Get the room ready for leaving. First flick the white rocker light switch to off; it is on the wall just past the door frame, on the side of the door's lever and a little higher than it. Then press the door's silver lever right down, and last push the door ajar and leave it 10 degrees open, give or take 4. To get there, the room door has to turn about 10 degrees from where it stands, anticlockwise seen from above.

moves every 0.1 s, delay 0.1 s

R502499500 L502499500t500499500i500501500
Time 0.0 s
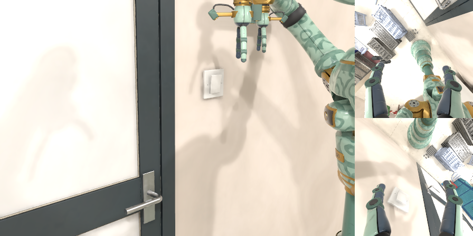C513 R559509520500600500495500400083t500451596i500549597e594485569 L533509443500600500505500600083t500550596i500451597e584482409

L501501506504500501500t500490500i500512500
L501504517509500502500t500488500e493508495
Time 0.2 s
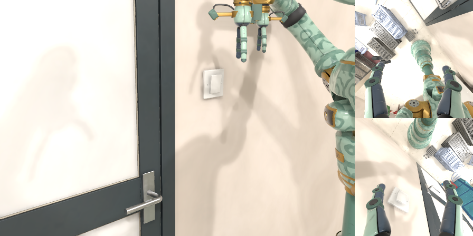C513 R559509520500600500495500400083t500451596i500549597e594485569 L533509443500600501505499600083t500549597i500452597e584482409

R501500500 L501507526514501503500t500489500i500511500e491512493
L500509531517501504500t500492500i500510500e494511494
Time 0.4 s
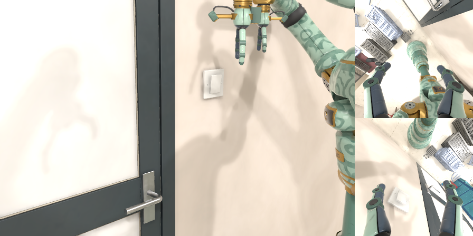C513 R559509520500600500495500400083t500451596i500549597e594485569 L533511448498600509505491599067t500539597i500462597e583484408

L501510534519501505500t500494500i500511500e495509494
L502510535519501505500t500495500i500511500e495509494
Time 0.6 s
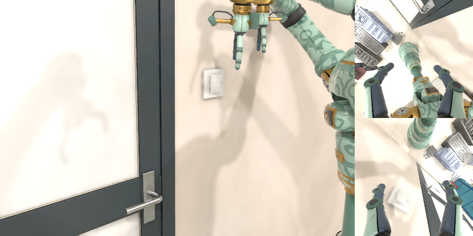C513 R559509520500600500495500400083t500451596i500549597e594485569 L532513455495597522507478597057t500535597i500467597e582486406

L502509535519501505500t500495500i500511500e494509495
L502510535519500505500t500494500i500512500e493510496
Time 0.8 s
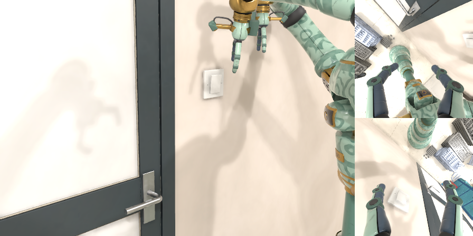C513 R559509520500600500495500400083t500451596i500549597e594485569 L532515463492593536509465593047t500532597i500473597e581488405

L503510535519500504500t500493500i500512500e493510497
L504510535519501504500t500492500i500513500e492510498
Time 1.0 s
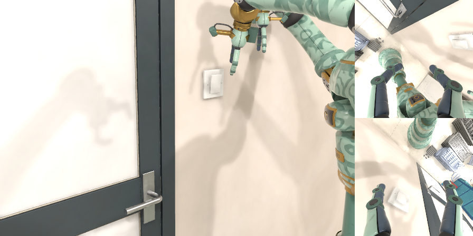C513 R559509520500600500495500400083t500451596i500549597e594485569 L532517471488587549510452587037t500528597i500480597e580490404

L504510535519501505500t500489500i500506500
L504510535519501505500t500488499i500506499
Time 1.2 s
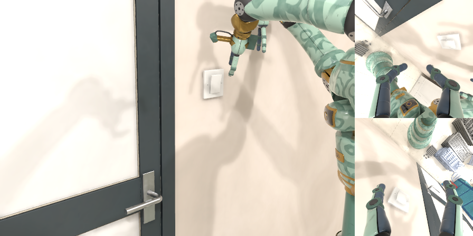C513 R559509520500600500495500400083t500451596i500549597e594485569 L533520479486578561512441580025t500523597i500487597e578492403

L505510536519501505500t500489499i500502499
L505511537519501505500t500490496i500519492
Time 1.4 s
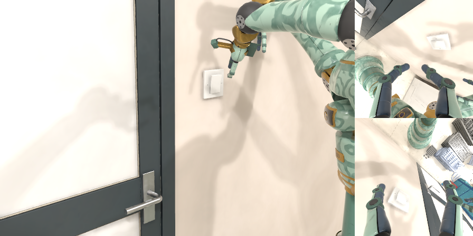C513 R559509520500600500495500400083t500451596i500549597e594485569 L533522487484568571515431570015t500515596i500489597e576494403

L506511537519501505500t500495500i500502500
L506510537519501505500t500489496i500516492
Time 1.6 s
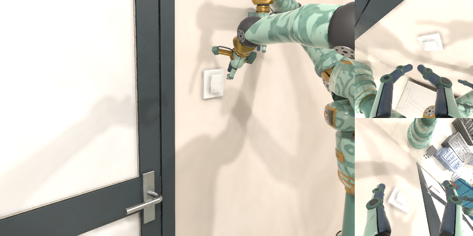C513 R559509520500600500495500400083t500451596i500549597e594485569 L534524495482557580519422560001t500509595i500497594e573496405

L507510537520501505500t500480488i500524480
L508510537520501505500t500502502i500493503
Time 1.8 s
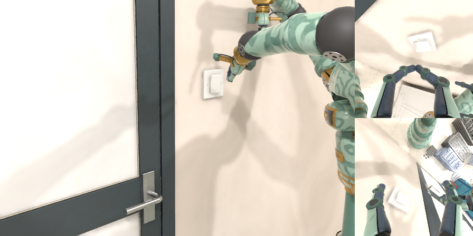C513 R559509521500600500495500400083t500451596i500549597e594485569 L535526503481544588522415548000t500506595i500499594e570498407

L508509534518500504500t500503502
L507508530515500504500t500503501e483508525
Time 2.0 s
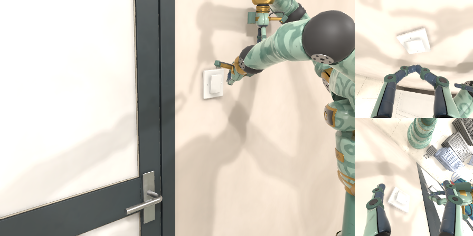C513 R559509521500600500495500400083t500451596i500549597e594485569 L536528512480531593525410535000t500507595i500498595e566499412

L505505520511500503500t500502500i500495501e486512517
L503502508t500501500i500498500e493508507
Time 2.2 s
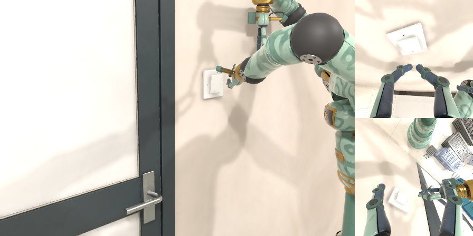C513 R559509521500600500495500400083t500450596i500549597e594485569 L538530518480521596528407526005t500509596i500492597e562500418

Le498503502
hold
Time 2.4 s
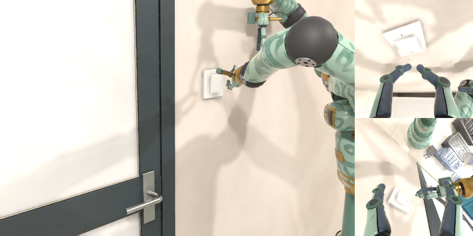C513 R559509521500600500495500400083t500450596i500549597e594485569 L538530519480518596528407523007t500509596i500491597e561501419

hold
L497499506
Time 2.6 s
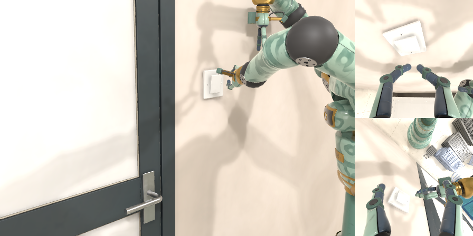C513 R559509521500600500495500400083t500450596i500549597e594485569 L538530519480518596528407523007t500509596i500491597e561501419

L490500517
L487502524
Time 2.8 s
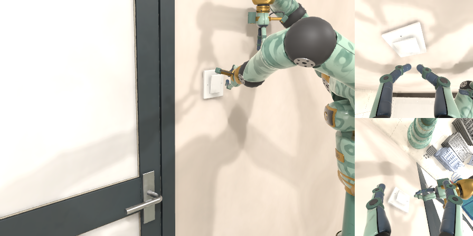C513 R559509520500600500495500400083t500450596i500549597e594485569 L536530521480518596528407523007t500509596i500491597e560502420

L488503526
L492502523
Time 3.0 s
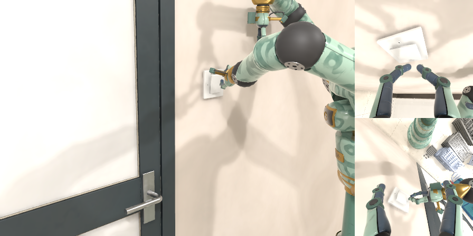C513 R559509521500600500495500400083t500450596i500549597e594485569 L533531526480518596528407524007t500509596i500491597e558503425

L495501517
L497500510
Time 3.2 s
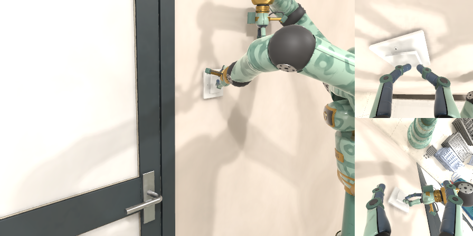C513 R559509521500600500495500400083t500450596i500549597e594485569 L531532531480518596528407524007t500509596i500491597e556505430

L499500505
L500499503
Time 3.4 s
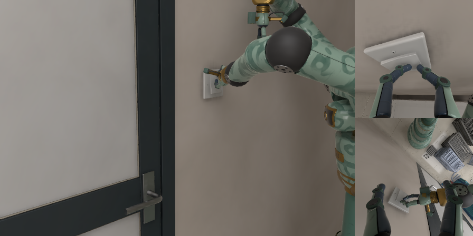C513 R559509521500600500495500400083t500450596i500549597e595485569 L530532533480518596528407524006t500509596i500492596e555506433

hold
hold
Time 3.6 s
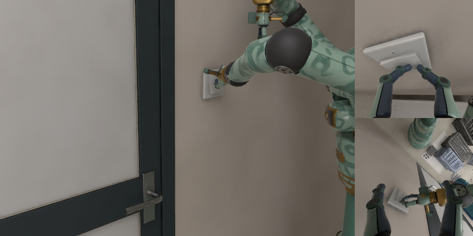C513 R559509520500600500495500400083t500450596i500549597e594485569 L530532533480518596528407524006t500509596i500492596e555506434

L500499500t500501500i500496502
L502498487502496499500t500514501i500482502
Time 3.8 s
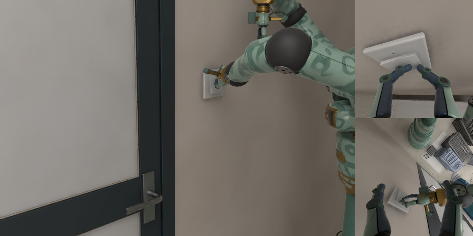C513 R559509520500600500495500400083t500450596i500549597e594485569 L530532533480518596528407524006t500509596i500493595e555506434

L503498472504490498500t500524500i500467500
L499498457505486498500t500521500i500475499
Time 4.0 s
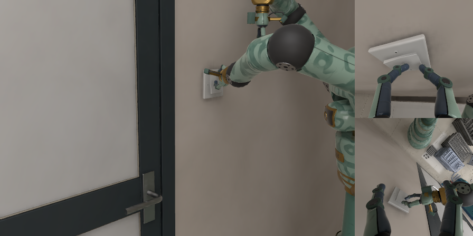C513 R559509521500600500495500400083t500450596i500549597e594485569 L530532530476517596526406523022t500517597i500483598e556504432

L491499449505484497500i500488499
L482500448506484496500e513497468
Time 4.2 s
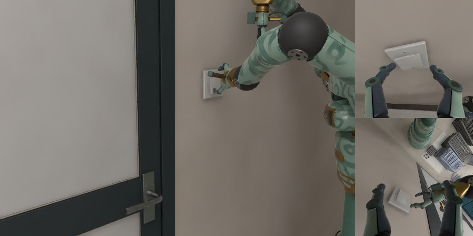C513 R559509521500600500495500400083t500450596i500549597e594485569 L529531520465514593522405522054t500531597i500466597e560499427

L475502452506484497500i500501500e510504470
L470503456505485497500e507511473
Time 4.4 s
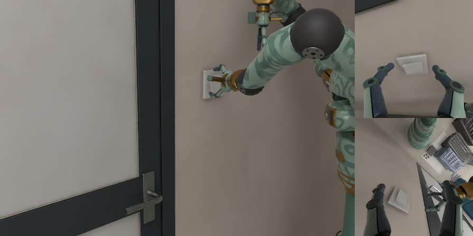C513 R559509520500600500495500400083t500450596i500549597e595485569 L524531509455511588516403520057t500533597i500466597e563498419

L466504458505485497500i500501500e505515476
L465505459505485497500e503521477
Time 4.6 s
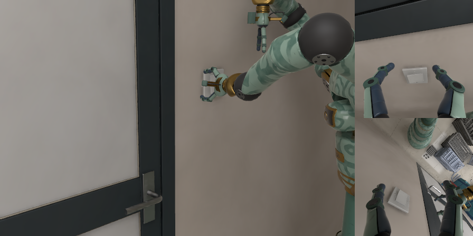C513 R559509521500600500495500400083t500450596i500549597e594485569 L517532499445509583512402518057t500534597i500466597e564500413

L465506460505486497500
L464506461505486497500
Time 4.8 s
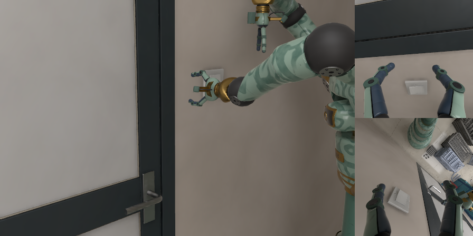C513 R559509521500600500495500400083t500450596i500549597e594485569 L508534490436507577508401515056t500534597i500466597e565504408

L464506461505485497500
L465507461505485497500
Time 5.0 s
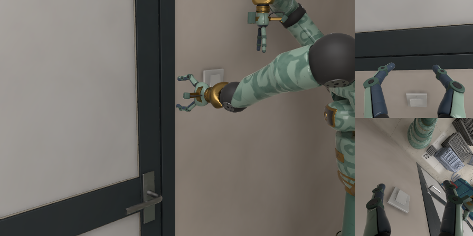C513 R559509520500600500495500400083t500450596i500549597e594485569 L500535481428506570504401512056t500534597i500466597e566508405

L468508461505485497500
L475508465505486497500e499514495
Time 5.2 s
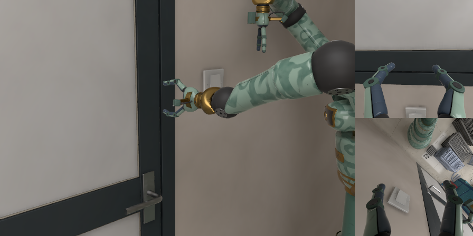C513 R559509520500600500495500400083t500450596i500549597e594485569 L492537473421505561500400509056t500534597i500466597e566511403

L483507471504488498500
L492503484502493499500
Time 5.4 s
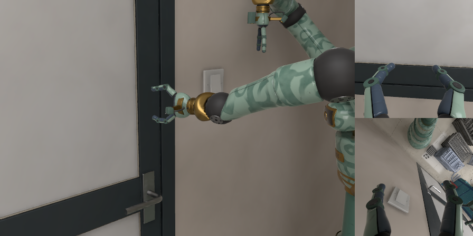C513 R559509520500600500495500400083t500450596i500549597e594485569 L487539465415505553498400505056t500534597i500466597e566514401

L498500495
hold
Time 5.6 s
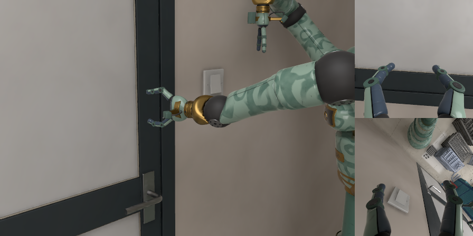C513 R559509520500600500495500400083t500450596i500549597e595485569 L485540462413505550497400504056t500534597i500466597e567515401

hold
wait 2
L503499501
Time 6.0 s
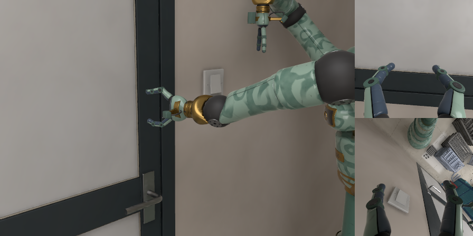C513 R559509520500600500495500400083t500450596i500549597e595485569 L485540462413505550497400504056t500534597i500466597e567515401

L503498501
hold
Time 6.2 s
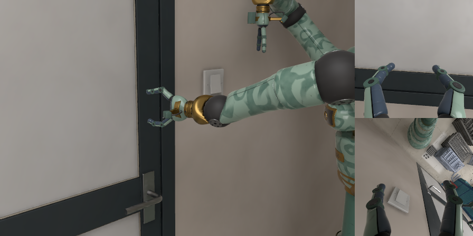C513 R559509520500600500495500400083t500450596i500549597e594485569 L486540463414505550497400504056t500534597i500466597e567515401

hold
L502499500
hold
R502500500 L502500500
R501503500e502501498 L501503500e499509500
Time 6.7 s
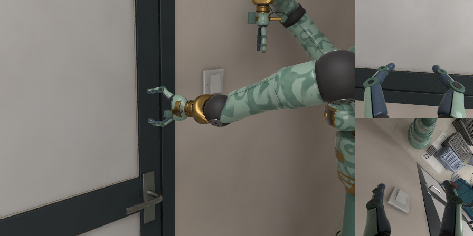C513 R559509520500600500495500400083t500450596i500549597e594485569 L486539463413505550497400504056t500534597i500466597e567515401

R501508500e504503497 L501507500e499517498
R502512500e504508497 L502512500e499521498
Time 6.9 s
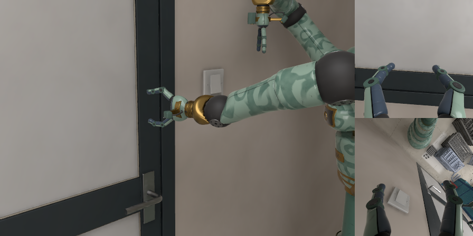C513 R559510520500600500495500400083t500450596i500549597e595485569 L486540463413505550497400504056t500534597i500466597e567516400

R502516500e504512497 L502516501e499524499
R501520500e503516497 L501520501e498528499
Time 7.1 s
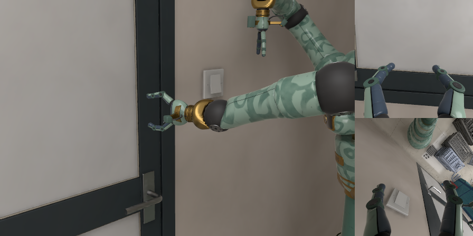C513 R559513520500600500495500400083t500450596i500549597e596486569 L486543462413505550497400504056t500534597i500466597e567521400

R501524500e502518498 L501523500e498530498
R501526500e501519499 L501525500e498531498
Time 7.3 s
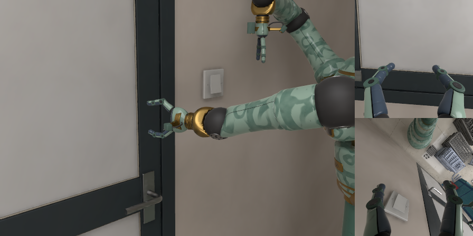C513 R559517520500600500495500400083t500450596i500549597e597490568 L486548463413505550497400504056t500534597i500466597e567527399

R502523500e501519499 L502523500e498528499
R502521501e500519499 L502521500e498526499
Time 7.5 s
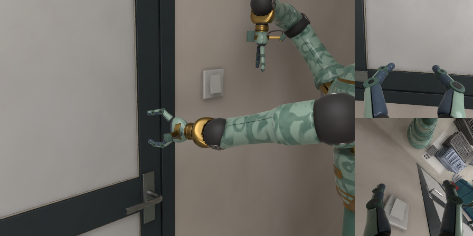C513 R559523520500600500495500400083t500450596i500549597e598494568 L485553463413505550497400504056t500534597i500466597e566533399

R501519500e500518499 L502519500e498524500
R501519500e499518498 L501519501e498523500
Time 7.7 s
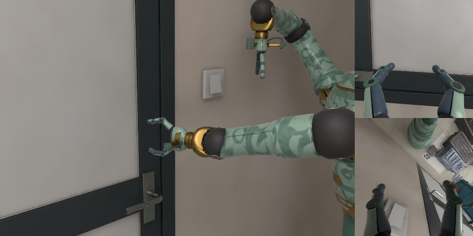C513 R559528520500600500495500400083t500450596i500549597e598498568 L486558462413505550497400504056t500534597i500466597e566539398

R501518500e499519499 L501518500e498523500
R501520501e499519499 L501519500e498524500
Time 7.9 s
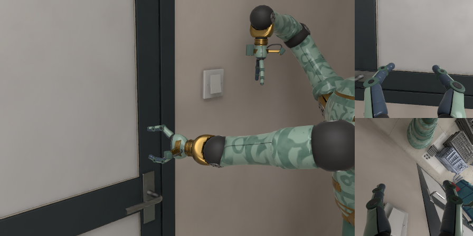C513 R559532520500600500495500400083t500450596i500549597e598502568 L486563463413505550497400504056t500534597i500466597e566544398

R502520500e499519499 L502519500e498523500
R502518500e499519499 L502519501e498523500
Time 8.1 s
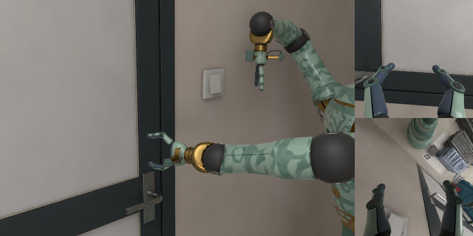C513 R559537520500600500495500400083t500450596i500549597e599506568 L485567462413505550497400504056t500534597i500466597e566549397

R501519500e499519499 L501519501e498524500
R501520500e499519499 L501519500e498524500
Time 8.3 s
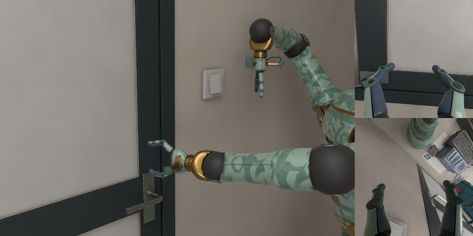C513 R559541520500600500495500400083t500450596i500549597e599510568 L486571463413505550497400504056t500534597i500466597e566554397

R502519500e499519499 L501519500e498522500
R502519501e499519499 L501519500e498523500
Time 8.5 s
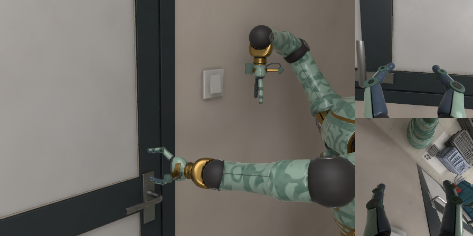C513 R559546520500600500495500400083t500450596i500549597e599515568 L485576463413505550497400504056t500534597i500466597e566559397

R501519501e498519499 L502518500e498523499
R501520500e498519499 L502519500e498523499
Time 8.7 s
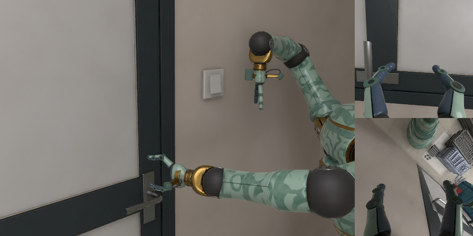C513 R559550520500600500495500400083t500450596i500549597e599519568 L485580463413505550497400504056t500534597i500466597e565564397

R501519500e498519499 L501518500e498522500
R501518500e498519499 L501518500e498522500
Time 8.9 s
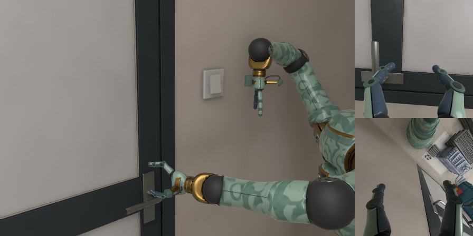C513 R559554520500600500495500400083t500450596i500549597e599523568 L486585463413505550497400504056t500534597i500466597e565568396

R502518500e498519499 L501518501e498522500
R502520500e499519499 L501519501e498524500
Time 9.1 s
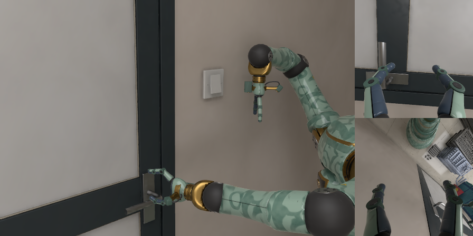C513 R559558520500600500495500400083t500450596i500549597e599527568 L485589462413505550497400504056t500534597i500466597e565573396

R501520501e499520499 L502519500e498524499
R501521500e498521499 L502520500e498525499
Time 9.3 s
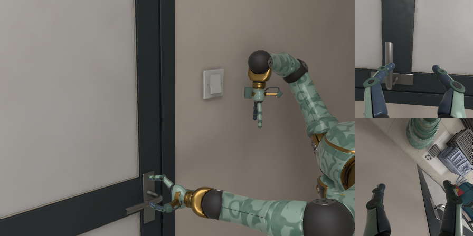C513 R559563520500600500495500400083t500450596i500549597e599531568 L485593463413505550497400504056t500534597i500466597e565578396

R502521500e498521500 L501521500e498526499
R502519500e499520500 L501519500e498525499
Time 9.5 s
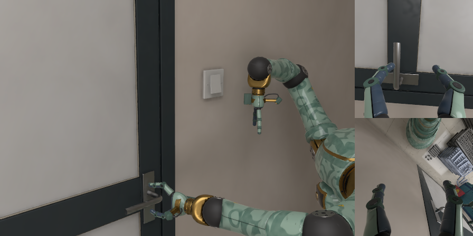C513 R559568520500600500495500400083t500450596i500549597e599536568 L486598463413505550497400504056t500534597i500466597e565583395

R502516500e499519498 L502515500e498522499
R502511500e500516498 L502511500e498518499
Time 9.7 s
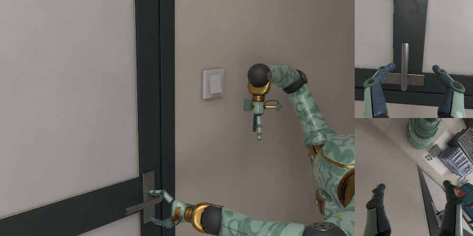C513 R559572520500600500495500400083t500450596i500549597e599540568 L486602463413505550497400504056t500534597i500466597e564589395

R502506500e500509498 L501506500e499513500
Re500502499 Le499507500
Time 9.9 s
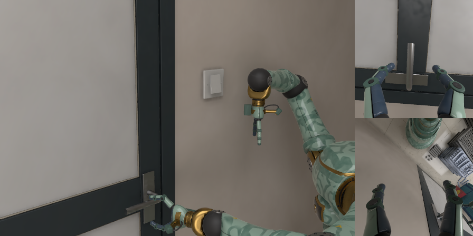C513 R559575520500600500495500400083t500450596i500549597e599544567 L486605463413505550497400504056t500534597i500466597e564593394

R501501501
R501501501
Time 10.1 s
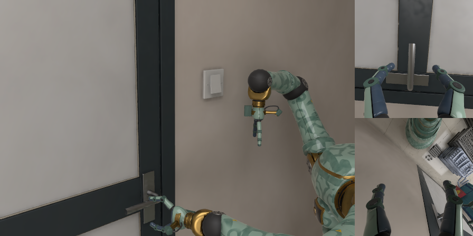C513 R559575520500600500495500400083t500450596i500549597e600545567 L486605463413504550497400504056t500534597i500466597e564594394

hold
hold
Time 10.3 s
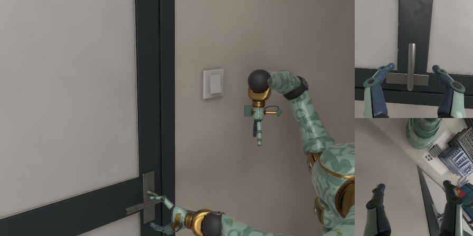C513 R559575520500600500495500400083t500450596i500549597e600544567 L486606463413505550497400504056t500534597i500466597e564594394

L485502510500499500500t500495500i500506500
L468504520t500489500i500512500
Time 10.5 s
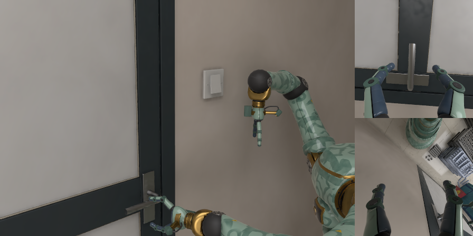C513 R559575520500600500495500400083t500450596i500549597e600545567 L485606463413505550497400504056t500534597i500467597e564594394

L462504524i500512500
L464503522t500493500i500512500
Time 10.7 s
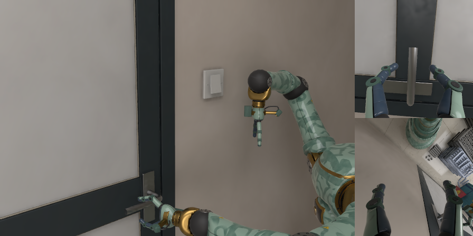C513 R559575520500600500495500400083t500450596i500549597e600545567 L476607468413505549497400504042t500526597i500474597e559595400

L472502518501500499500t500495500i500512500
L480504513502500498500t500488500i500512500
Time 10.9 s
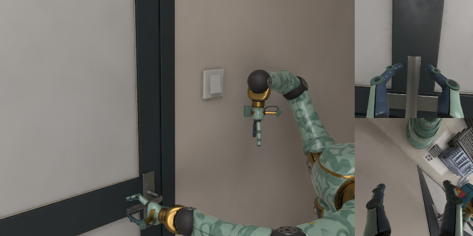C513 R559575521500600500495500400083t500450596i500549597e600545567 L468608472413505549496400503031t500523597i500480597e553596407

L490508507505500495500t500487500i500505500
L498513504508500492500t500494500i500506500
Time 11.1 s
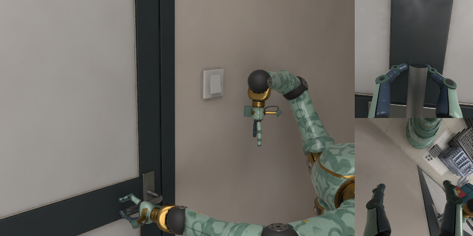C513 R559575521500600500495500400083t500450596i500549597e600545567 L465609475413506549494400501018t500516597i500487597e551598412

L502516502509500490500t500498499i500502499
L504518503510500488500t500491496i500515494
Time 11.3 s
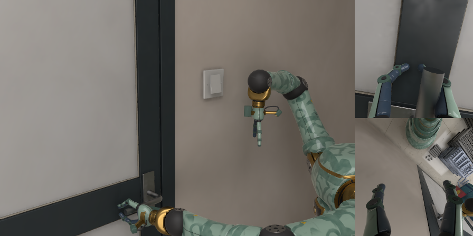C513 R559575521500600500495500400083t500450596i500549597e600545567 L464612475414508550487401495012t500512597i500489597e550599413

L506519505511500488500t500482490i500525484
L507518506511500488500t500476484i500531474
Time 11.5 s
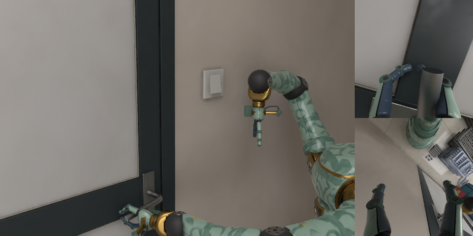C513 R559575520500600500495500400083t500450596i500549597e600545567 L465616476415512551478403487000t500507595i500496594e550600414

L509517507511500489500t500483488i500522481
L510515508510500489500t500489494i500513492
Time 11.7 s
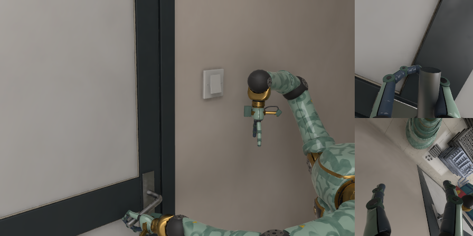C513 R559575520500600500495500400083t500450596i500549597e600545567 L466620477416516552470407479000t500505593i500500592e550602414

L510514508510500489500t500497499i500503500
L510512509509500490500t500503501i500495503
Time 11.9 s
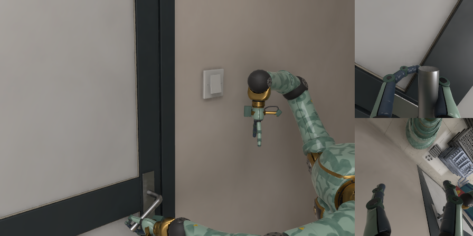C513 R559575520500600500495500400083t500450596i500549597e600545567 L468624479417519553462412472000t500505594i500500592e550603414

L506507509506499494500i500495502
L501503508503499498500t500504502i500491503
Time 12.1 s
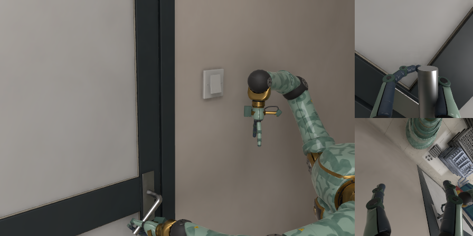C513 R559575520500600500495500400083t500450596i500549597e600545567 L470626481419521554456417466000t500508595i500498594e550604414

L497501510501498500500i500493503
L493500514500497500500t500501502
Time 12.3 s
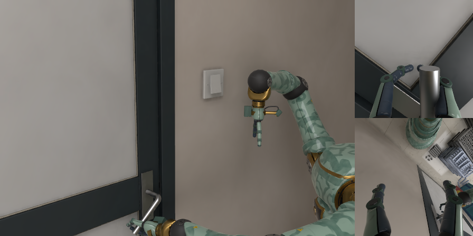C513 R559575520500600500495500400083t500450596i500549597e600545567 L469627482419521554455418464007t500511596i500493595e549605415

L489500519500496500500t500498501i500499501
L486500522499495501500t500497501
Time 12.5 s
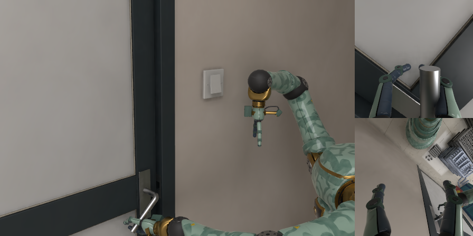C513 R559575520500600500495500400083t500450596i500549597e600545567 L467627485418522552455419463011t500513597i500490597e548605418

L483500525499495501500t500496500
L481500526500495501500t500495500
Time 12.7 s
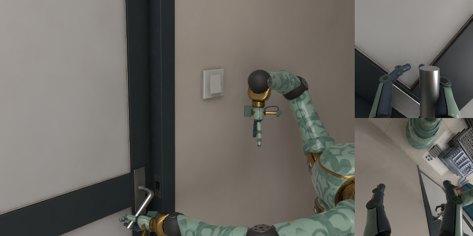C513 R559575520500600500495500400083t500450596i500549597e600545567 L463627489416522549456418462011t500512598i500491597e546605424

L482500525500494501500t500494499i500501500
L483500522500494501500
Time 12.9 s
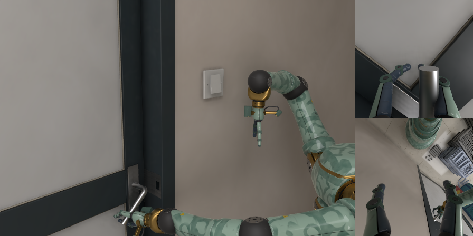C513 R559575520500600500495500400083t500450596i500549597e600545567 L458627495414522547458419460009t500511598i500491597e544605433

L487500518499496501500t500495499
L490500514499497501500t500495499
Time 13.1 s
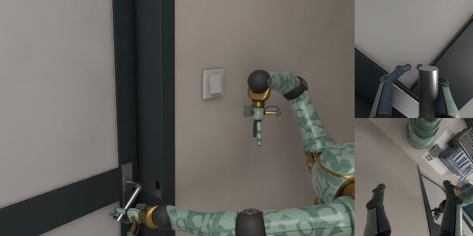C513 R559575521500600500495500400083t500450596i500549597e600545567 L454627499413522543459419459007t500510597i500491597e543605442

L494500510500497502500t500496498
L497499507
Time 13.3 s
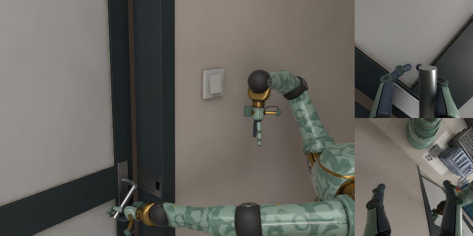C513 R559575521500600500495500400083t500450596i500549597e600545567 L452627501412522542460418459006t500508597i500491597e544605450

hold
hold
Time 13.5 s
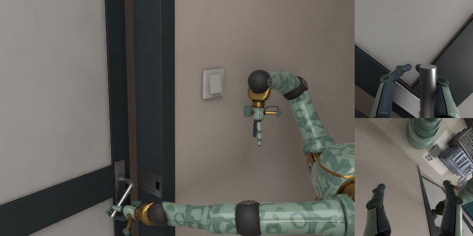C513 R559575521500600500495500400083t500450596i500549597e600545567 L451627502412522541460418458005t500507596i500492597e544605455

hold
Lt500499500
L502498499499499501500t500505500i500495500
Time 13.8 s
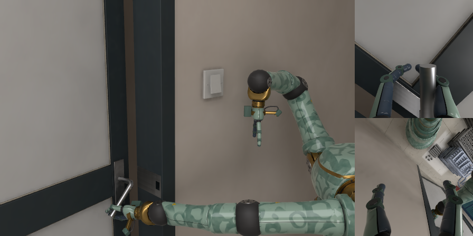C513 R559575521500600500495500400083t500450596i500549597e600545567 L451627503411522541461418458005t500507596i500492597e545606456

L499493495495499504500t500519500i500483500
L496488491491500508500t500534498i500472500
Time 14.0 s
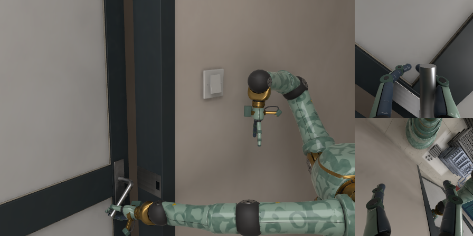C513 R559575521500600500495500400083t500450596i500549597e600545567 L451627503411522540461418458007t500509596i500491597e545605456

L495485490489500510500t500543494i500464500
L496484490488500510500t500537491i500473499
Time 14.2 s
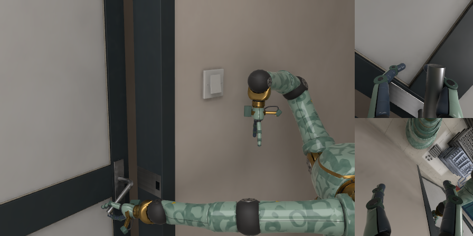C513 R559575521500600500495500400083t500450596i500549597e600545567 L449624501410520539465413464038t500527597i500478598e545605457

L497482490487500510500t500522492
L497481490487500511500t500507496
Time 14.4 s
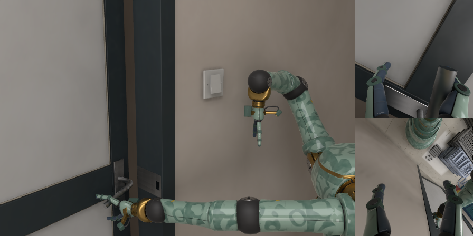C513 R559575521500600500495500400083t500450596i500549597e600545567 L448621499409516538472408472083t500555592i500456598e545604457

L498480492488500511500t500498501
L499481494488499510500t500494504
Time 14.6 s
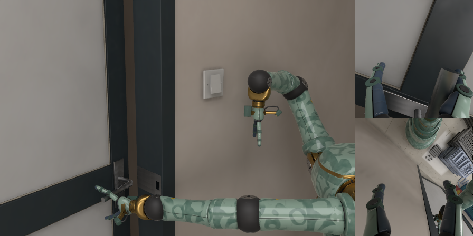C513 R559575521500600500495500400083t500450596i500549597e600545567 L447617497408513536479404482083t500563588i500452597e544603457

L502480495488499509500t500491506
L506481495489500509500t500491506
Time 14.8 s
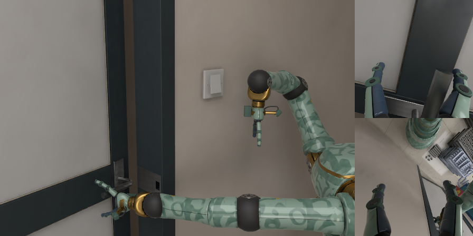C513 R559575521500600500495500400083t500450596i500549597e600545567 L446613496407509535487401491083t500560590i500451597e544602457

L514486492493500506500t500493505
L522491490496500503500t500495503
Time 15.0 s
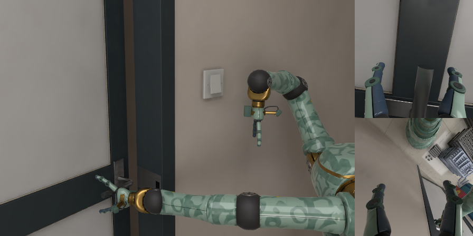C513 R559575521500600500495500400083t500450596i500549597e600545567 L446609496406506534493400499083t500554594i500451597e544600453

L533495487
L544497484t500499500
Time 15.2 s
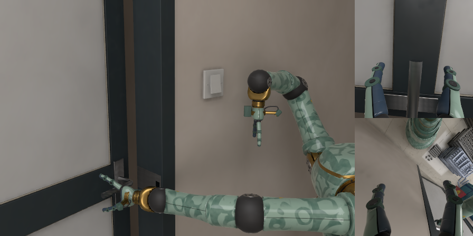C513 R559575521500600500495500400083t500450596i500549597e600545567 L450608493406505534496400503083t500551596i500451597e543596443

L550497482
L551497483
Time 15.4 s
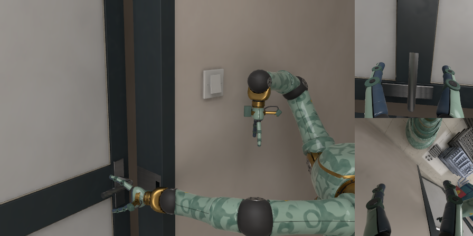C513 R559575521500600500495500400083t500450596i500549597e600545567 L459607490406505533496400503083t500549597i500451597e544593431

L544498486
L535498489
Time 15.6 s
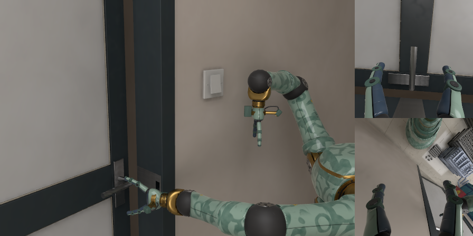C513 R559575521500600500495500400083t500450596i500549597e600545567 L470606486406505533496400503083t500550596i500451597e547591421

L521499493
L509499497
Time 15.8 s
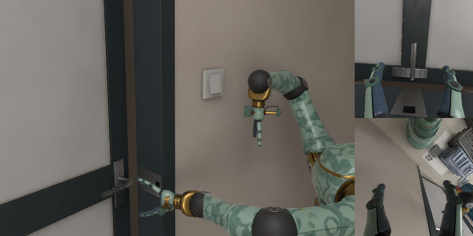C513 R559575521500600500495500400083t500450596i500549597e600545567 L478606484406505534496400503083t500550596i500451597e549591415

L502499500
hold
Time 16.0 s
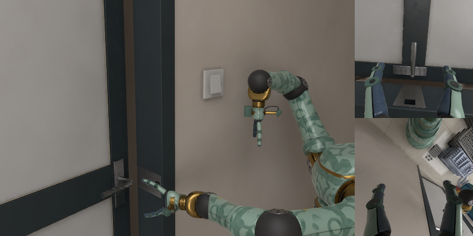C513 R559575521500600500495500400083t500450596i500549597e600545567 L480606483406505534496400503083t500550596i500451597e550591414

hold
hold
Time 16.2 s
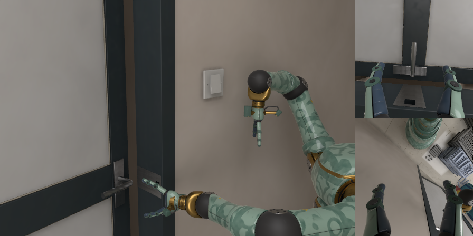C513 R559575521500600500495500400083t500450596i500549597e600545567 L480606483406505534496400503083t500550596i500451597e550591414

hold
hold
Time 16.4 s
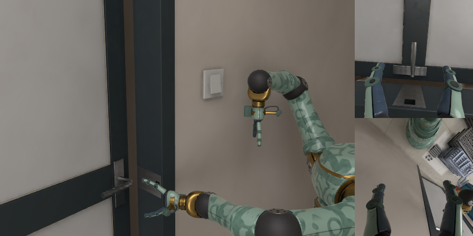C513 R559575521500600500495500400083t500450596i500549597e600545567 L480606483406505534496400503083t500550596i500451597e550591414

hold
hold
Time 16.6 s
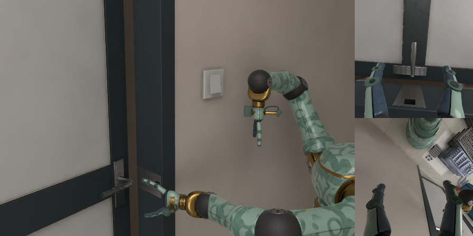C513 R559575521500600500495500400083t500450596i500549597e600545567 L480606483406505534496400503083t500550596i500451597e550591414

hold
hold
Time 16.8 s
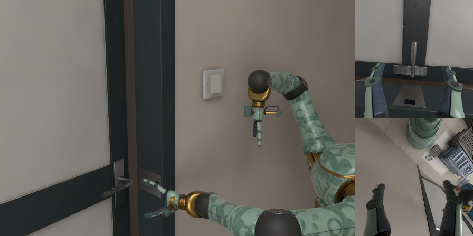C513 R559575521500600500495500400083t500450596i500549597e600545567 L480606483406505534496400503083t500550596i500451597e550591414

done
